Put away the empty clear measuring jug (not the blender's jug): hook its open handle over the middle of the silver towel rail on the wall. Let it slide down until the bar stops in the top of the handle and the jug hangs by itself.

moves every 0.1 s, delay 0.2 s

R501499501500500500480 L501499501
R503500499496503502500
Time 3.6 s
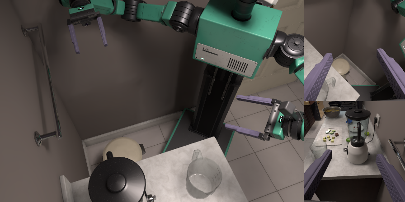C556 R455657408528532409404510474080e482686493 L559663354428547551542470586080e649676361

R506502496489506504500
R509504492482510506500 L502500501
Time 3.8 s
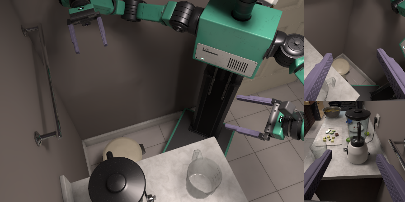C556 R455657408527531409404510474080e482686493 L559663354428548551541470586080e649676361

R511505489477513508500
R516508484475516509500
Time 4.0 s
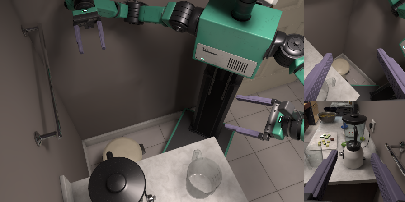C556 R456658406521523405402504479060e484691494 L559663354428548551541470586080e648676361

R523512477475517509500
R529518470482515507500
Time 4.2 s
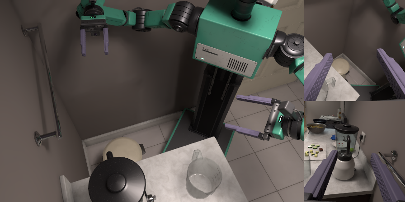C556 R458659404509506401401495491060e492702495 L559663354428548551542470586080e649676361

R533523465492511504500
R535529463503506501500
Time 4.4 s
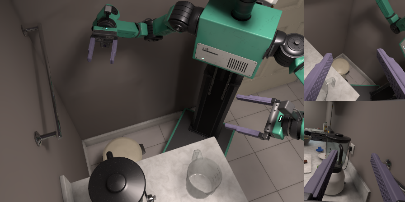C556 R463663398496489401401489505060e504714493 L559663354428548551542470586080e648676361

R536533463512501499500
R537536464516496498500
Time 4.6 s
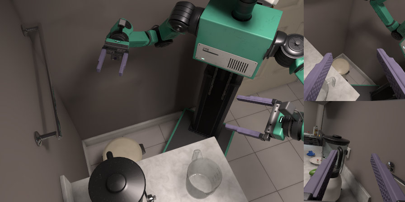C556 R471668390489486402402487513060e514721490 L560663354428548551542470586080e648676361

R538536464516494497500
R539534463514494497500
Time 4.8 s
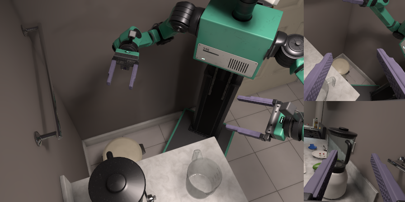C556 R479675381489495401402486511060e514719493 L560663354428547551542470586080e649676361

R540532463512495497500
R541531463512496497500
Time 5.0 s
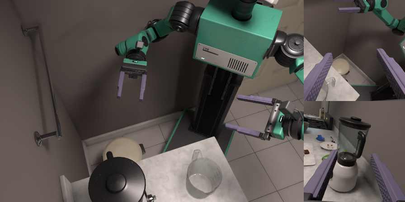C556 R487682374493505400401487506060e508716494 L560663354428548551541470586080e649676361

R540532463514497496500
R539534464519498494500e486512440
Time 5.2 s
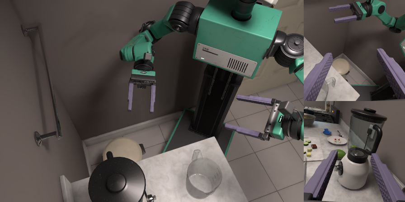C556 R496688365497513401401489502060e502715490 L559663354428548551541470586080e649676361

R538536466526498492500e490509427
R537535469531497491500e493500418
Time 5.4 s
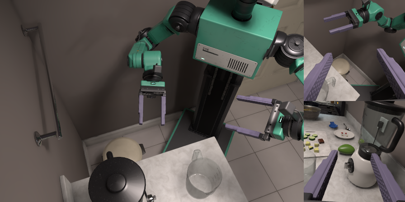C556 R505695357499522403400492499060e498717481 L560663354428548551541470586080e649676361

R536533473534497492500e499490415
R535531477534498494500e507483421
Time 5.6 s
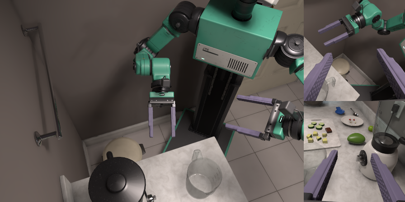C556 R513702349503540409400498496060e497720466 L560663354428548551541470586080e649676361

R534528481531500496500e513478432
R529525484524502499500e509476449
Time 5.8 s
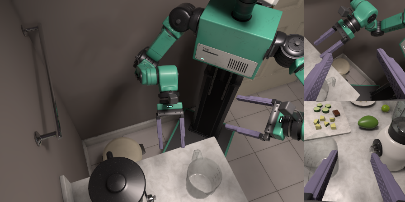C556 R521708343508561421400505494060e497718448 L560663354428548551541470586080e649676361

R522524486517503501500e503476464
R512522488511504501500e500481478
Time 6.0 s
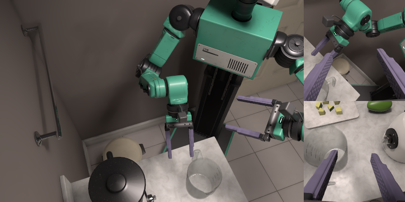C556 R529714339509576436400508495060e499714433 L560663353428547551541470586080e649676362

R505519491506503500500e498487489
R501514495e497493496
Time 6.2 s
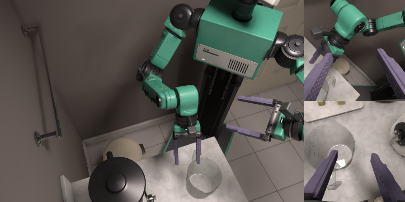C556 R534719335506583444400506498060e500709425 L560663353428547551542470586080e649676362

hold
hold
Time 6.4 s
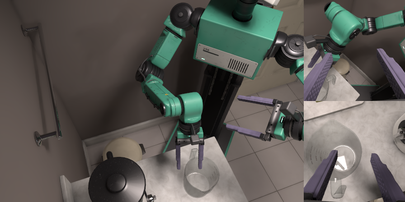C556 R535723333505585447400506500060e500706422 L560663354428547551542470586080e649676362

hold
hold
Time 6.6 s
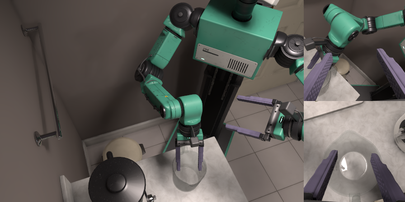C556 R535724333505585447400506501060e500705422 L560663354428547551541470586080e649676362

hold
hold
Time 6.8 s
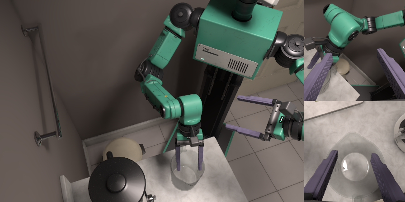C556 R534724333505585447400507500060e500705422 L560663354428547551542470586080e649676362

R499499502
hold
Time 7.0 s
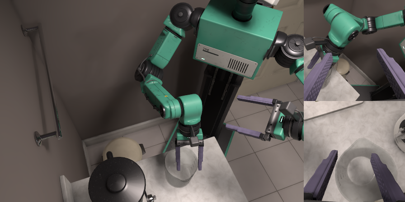C556 R535724333505585447400507500060e500705422 L560663354428547551542470586080e649676362

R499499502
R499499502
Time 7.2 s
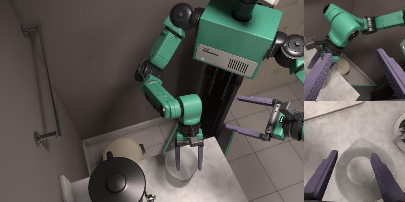C556 R534724333505585447400507500060e500705422 L560663354428547551542470586080e649676362

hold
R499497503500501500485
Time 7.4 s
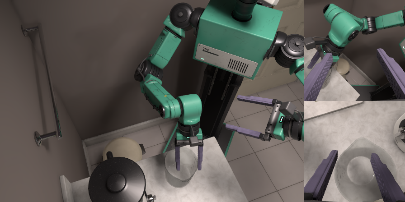C556 R534724333505585447400507501060e500705422 L560663354428547551542470586080e649676362

R493492507
R487488512499502500500
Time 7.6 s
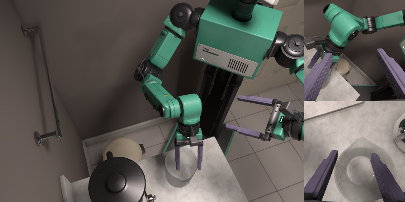C556 R534724333505585447400507501060e499705422 L560663354428547551542470586080e649676362

R482489517499504500500
R478492520499506500500
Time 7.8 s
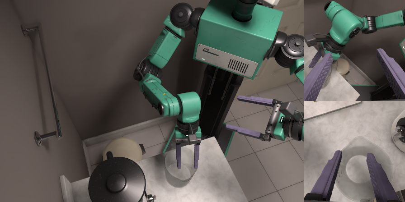C556 R532722335505585447400506502045e499705423 L560663353428547551542470586080e649676362

R476495521498507500500
R477499520498508500500
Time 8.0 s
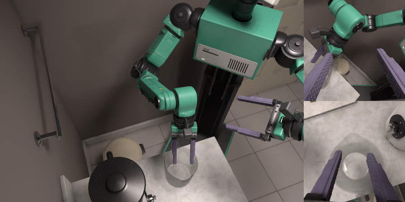C556 R528720338503584446400506505045e496705425 L560663354428547551542470586080e649676362

R477505518498508501500
R479511513498507501500
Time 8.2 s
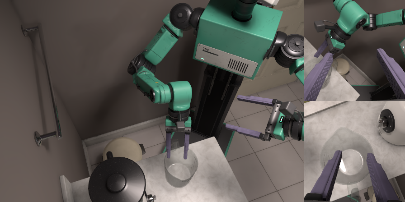C556 R523719343500583444401507510045e493705429 L560663354428547551542470586080e649676362

R486518503
R493523494500502500500e505509505
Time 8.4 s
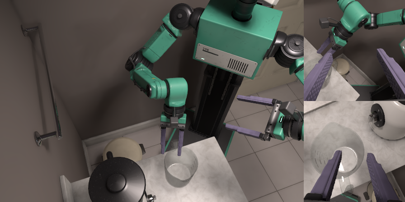C556 R518721346496582443402506516045e490706434 L560663354428547551542470586080e649676362

R497525489
R499522489
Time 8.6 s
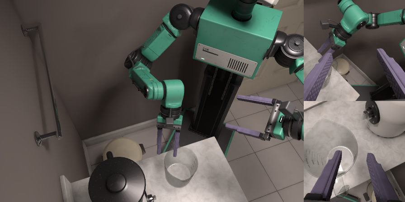C556 R515725346495582443402506518045e489707438 L560663354428547551542470586080e649676362

R499517492
R500512496
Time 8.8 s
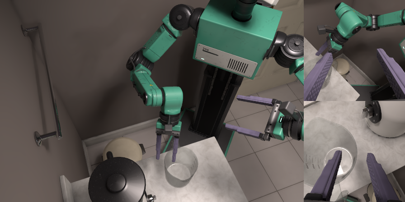C556 R515731343494582443402506519045e491710438 L560663354428547551542470586080e649676361

R500506499
hold
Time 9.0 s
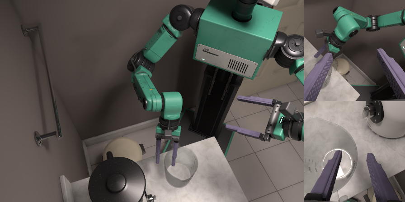C556 R515734341494582443402506519045e492710438 L560663353428547551542470586080e649676361

hold
hold
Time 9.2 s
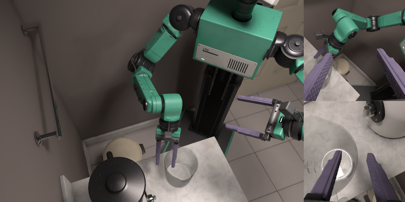C556 R515735341494582443402506519045e492711438 L560663354428547551542470586080e649676362

hold
R500499501500500500460
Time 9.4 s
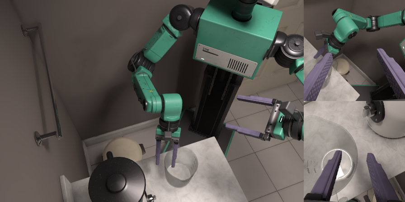C556 R515735341494582443402506519045e492711438 L560663354428547551542470586080e649676362

R500499501500500500460
R500499501500500500460
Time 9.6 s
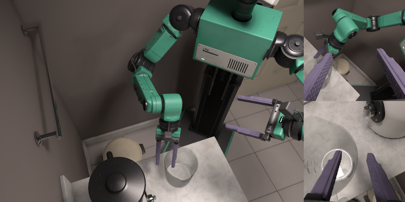C556 R515735341494582443402506519045e492711438 L560663354428547551542470586080e649676362

R500499501500500500488
hold
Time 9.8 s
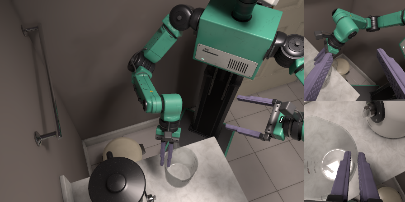C556 R515735340494582443402506519006e492711438 L560663354428547551542470586080e649676362

hold
R500499502
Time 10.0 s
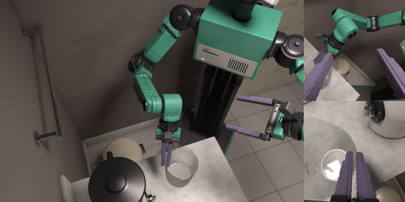C556 R515735340494582443402506519006e492711438 L560663354428547551542470586080e649676362

hold
hold
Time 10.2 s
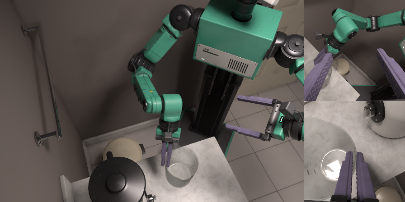C556 R515735340494582443402506519006e492711438 L560663354428547551542470586080e649676362

R500498501
R500488502
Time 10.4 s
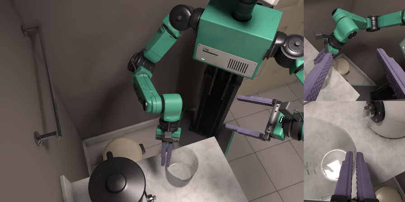C556 R515735341494582443402506519006e492711438 L560663354428547551542470586080e649676362

R499476502499498500500
R495464505499494500500
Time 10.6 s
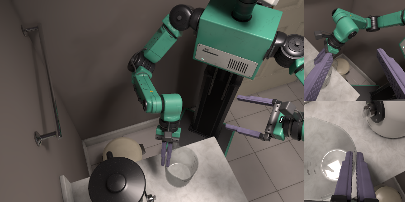C556 R515735341494582443402506519006e492711438 L560663354428547551542470586080e649676362

R490455510500490500500
R484450516500485500500
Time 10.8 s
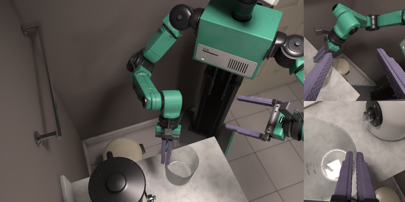C556 R514729341495582443402506517006e491709437 L560663354428547551542470586080e649676362

R479450522500481500500e484482506
R475453526500478500500
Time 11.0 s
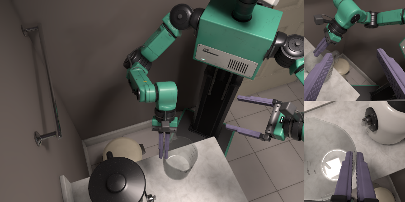C556 R512719343500582443400506508006e488706436 L560663353428547551542470586080e649676362

R474455529501476500500
R473458530504474502500
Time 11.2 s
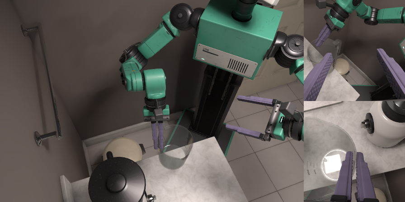C556 R507708348509582444400506492006e485702438 L560663354428547551542470586080e649676362

R474461531506473505500e481463505
R475466531507473507500e481456507
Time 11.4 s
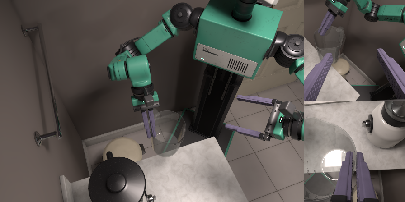C556 R501699354519583447404506474006e481697440 L560663354428547551542470586080e649676362

R475469532507474508500e485455507
R475471532507474510500e490458505
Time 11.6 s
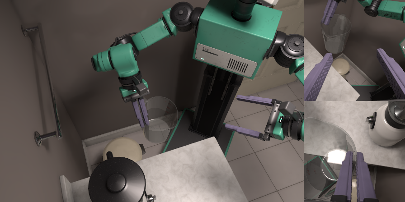C556 R496692360525586456411503455006e477690440 L560663354428547551541470586080e649676362

R475473532506475512500e493461507
R475475533506476514500e495459513 Le498500499
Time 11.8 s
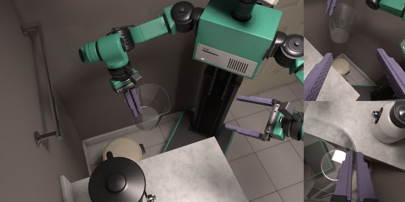C556 R490685367527590466421500439006e474680442 L560663354428547551541470586080e649676362

R475477534505476515500e497455520
R473479536504476514500e499459528
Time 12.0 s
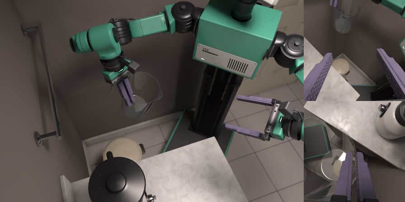C556 R485680373523594475434496425006e472672444 L560663354428547551541470586080e649676362

R470481538502476514500e501466530
R466483540501476515500e503474533
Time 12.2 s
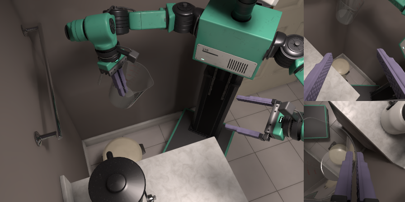C556 R479676380516597482450492414006e471662448 L560663354428547551542470586080e649676362

R462487541500477514500e505482536
R459492538499479511500e504492531
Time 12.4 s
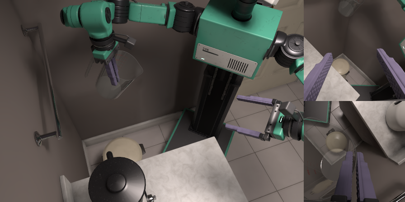C556 R472672388509598485467488406006e471655455 L560663354428547551542470586080e649675362

R458498532499482509500e502500522
R461504522500488506500e500503510
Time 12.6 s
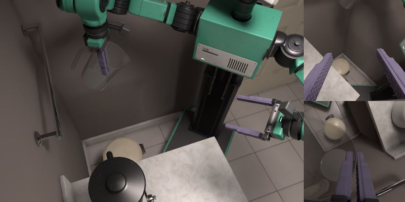C556 R463669397503599484484485402006e472651463 L560663354428547551542470586080e649676362

R465508513501493503500e500502503
R472509504
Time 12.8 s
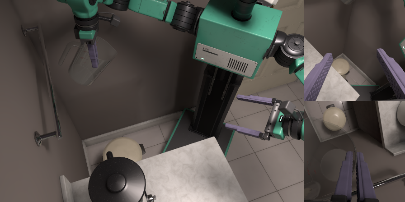C556 R454670403499599483498483401006e472651469 L560663354428548551542470586080e649676362

R480507499
R490504498
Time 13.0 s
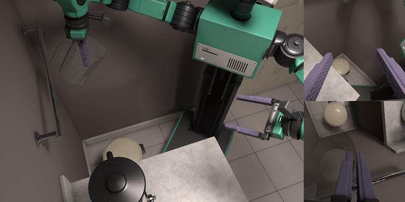C556 R447672405500599483502483401006e472652470 L559663354428548551541470586080e649676362

hold
R502498501500500501500
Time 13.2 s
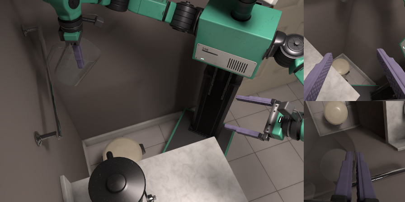C556 R443674405499599484502484401006e472652469 L559663354428548551541470586080e649676362

hold
hold
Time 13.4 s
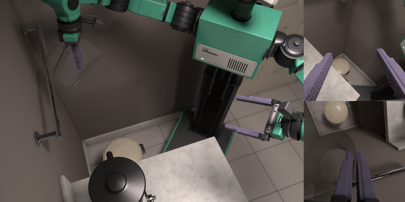C556 R442674404499599484502484401006e472652469 L559663354428548551541470586080e649676362

hold
R502499500
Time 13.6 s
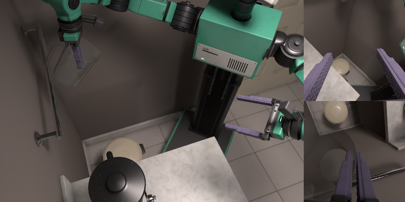C556 R443674405499599484502484401006e472652469 L560663354428548551541470586080e649676362

R503498500
hold
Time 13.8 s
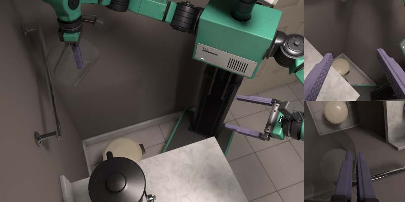C556 R443674404499599484502484401006e472652469 L559663354428548551541470586080e649676362

hold
hold
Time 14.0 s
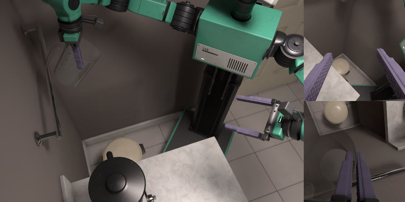C556 R443674404499599484502484401006e472652469 L559663354428548551541470586080e649676362

hold
R497506499
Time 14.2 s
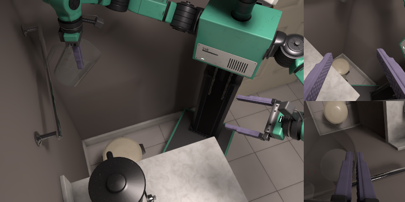C556 R443674404499599484502484401006e472652469 L559663354428548551542470586080e649676362

R491513497500501500500
R487517496500502500500
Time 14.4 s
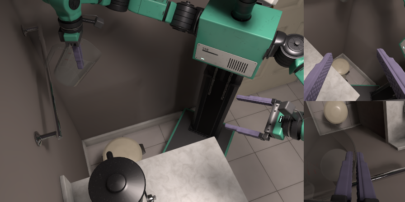C556 R443674404499599484502484401006e472652469 L559663354428548551541470586080e649676362

R486518495499502500500
R486519495
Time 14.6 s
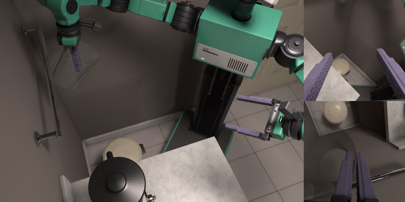C556 R440678403499599484501484401006e472653469 L560663354428548551541470586080e649676362

R486518496
R487517496
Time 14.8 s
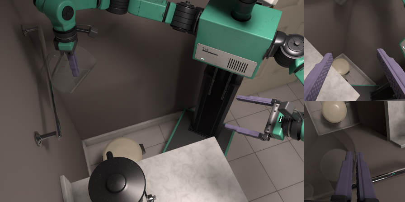C556 R437682402499599483500483401006e472654468 L559663354428548551541470586080e649676362

R488517496 L502499501
R490516497
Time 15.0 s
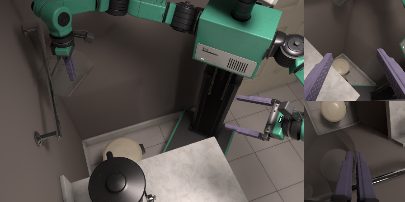C556 R433686401499599483499483401006e471654467 L559663354428548551541470586080e649676362

R493515498500500502500
R496513499
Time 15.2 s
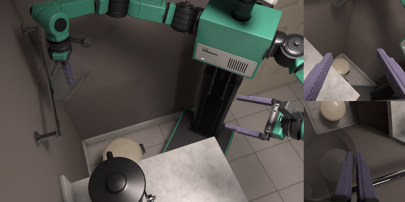C556 R431690400499599483499483401006e471655466 L559663354428548551541470586080e649676362

R498511500
R499508501
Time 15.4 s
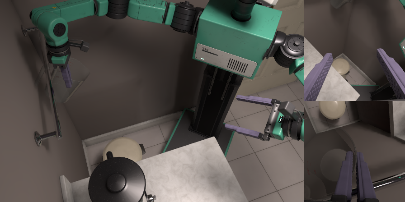C556 R429694399498598483500483402006e471656465 L559663354428548551541470586080e649676362

R500506501
hold
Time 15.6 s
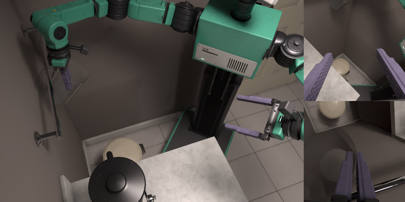C556 R428696399498598483500483402006e471657466 L559663354428548551541470586080e649676362

hold
hold
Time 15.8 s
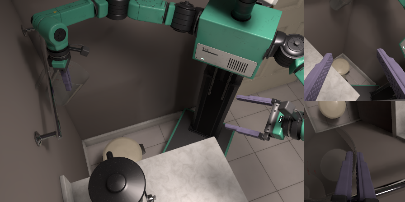C556 R428698399498598483500483402006e471657466 L559663354428548551541470586080e649676362

hold
hold
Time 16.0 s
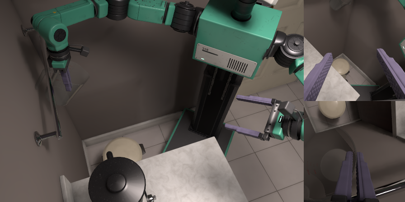C556 R428698399498598483500483402006e471658466 L559663354428548551541470586080e649676362

R502498502
hold
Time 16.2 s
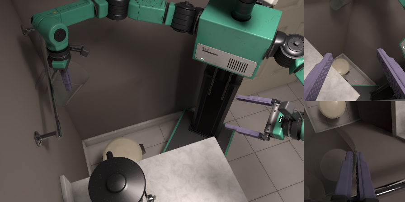C556 R428698399498598483500483402006e471658466 L559663354428548551541470586080e649676362

hold
hold
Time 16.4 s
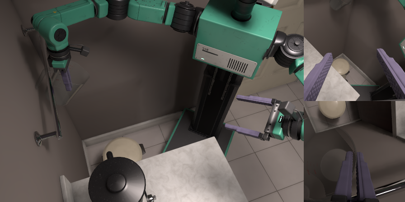C556 R428698399498598483500483402006e471658466 L559663354428548551541470586080e649676362

R502499501500500500539
hold
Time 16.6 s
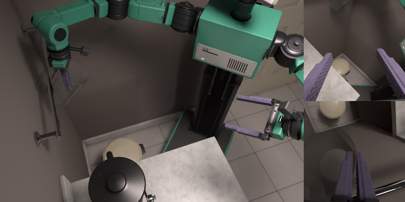C556 R428698399498598483500483402006e471658466 L559663354428548551541470586080e649676362

R501498501
hold
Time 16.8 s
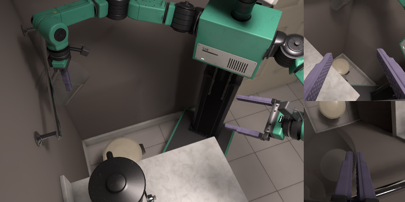C556 R428698399498598483500483402006e471658466 L559663354428548551541470586080e649676362

hold
hold
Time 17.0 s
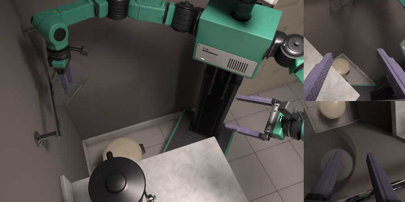C556 R428698399498598483500483402045e471658466 L559663354428548551542470586080e649676362

R503495501
R505487503
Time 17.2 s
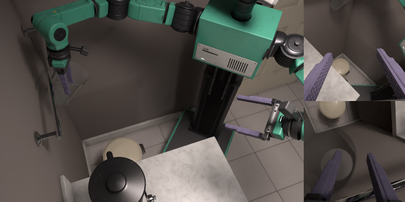C556 R428698399498598483500483402045e471658466 L560663354428548551541470586080e649676362

R509476506
R513467508
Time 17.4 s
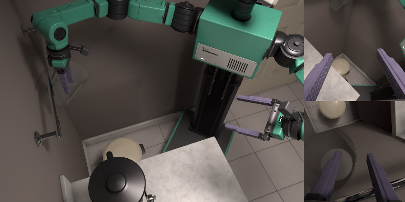C556 R428696399498598483500483402045e471657466 L559663354428548551541470586080e649676362

R518463510
R524463512
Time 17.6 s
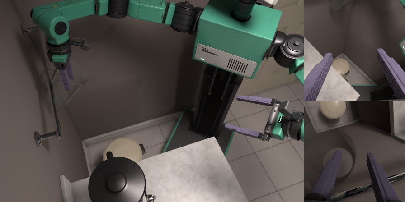C556 R430691400498598482500482402045e471656466 L559663354428548551542470586080e649676362

R527467513
R527473512
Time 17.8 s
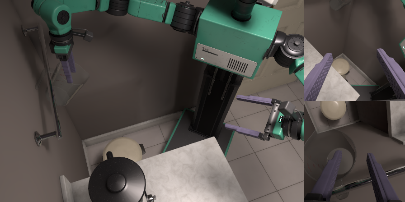C556 R434683403498598482500482402045e471655467 L559663354428548551542470586080e649676362

R525478511
R521483509e503494507
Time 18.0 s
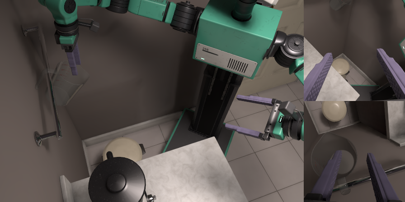C556 R440676405497598482500482402045e472654470 L560663354428547551542470586080e649676362

R515489506e503492505
Re501496501
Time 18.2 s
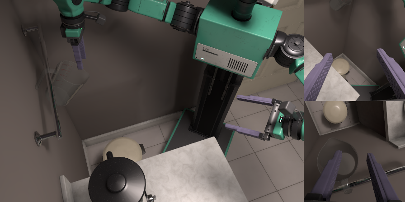C556 R445672407497598482500482402045e472654471 L560663354428547551542470586080e649676361

hold
hold
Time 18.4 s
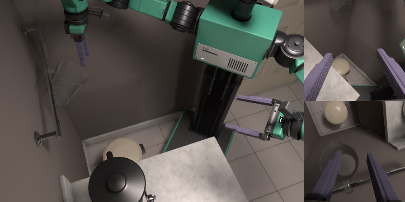C556 R447670408497598482500482402045e473652473 L560663354428547551542470586080e649676361

hold
hold
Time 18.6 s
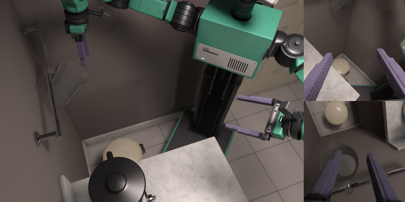C556 R447670408498598483500483402045e473652473 L560663354428547551542470586080e649675362

hold
hold
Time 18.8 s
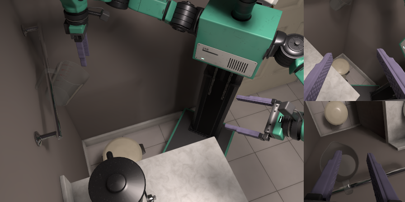C556 R447670408498598483500483402045e473652473 L559663354428548551541470586080e649675362

hold
R501499501
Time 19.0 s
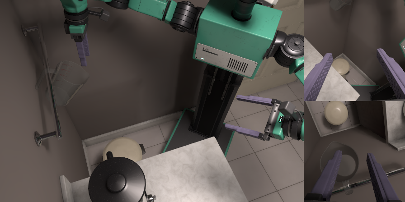C556 R447670408498598483500483402045e473652473 L559663354428548551542470586080e649675362

hold
hold
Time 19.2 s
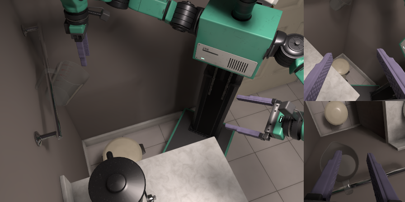C556 R447670408498598483500483402045e473652473 L560663354428548551541470586080e649675362

hold
hold
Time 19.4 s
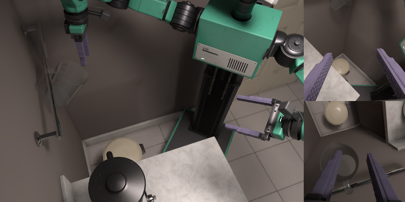C556 R447670408498598483500483402045e473652473 L559663354428548551541470586080e649675362

hold
hold
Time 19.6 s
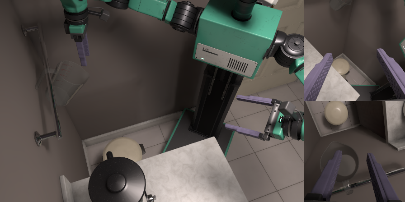C556 R447670408498598483500483402045e473652473 L559663354428548551541470586080e649675362

hold
hold
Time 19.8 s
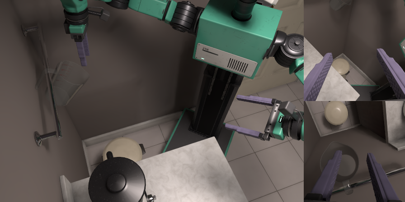C556 R447670408498598483500483402045e473652473 L560663354428548551542470586080e649675362

hold
hold
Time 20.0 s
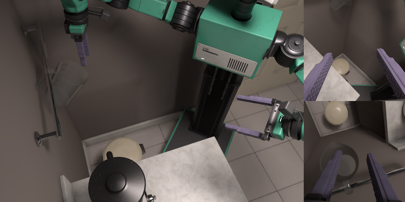C556 R447670408498598483500483402045e473652473 L560663354428548551541470586080e649675362

done
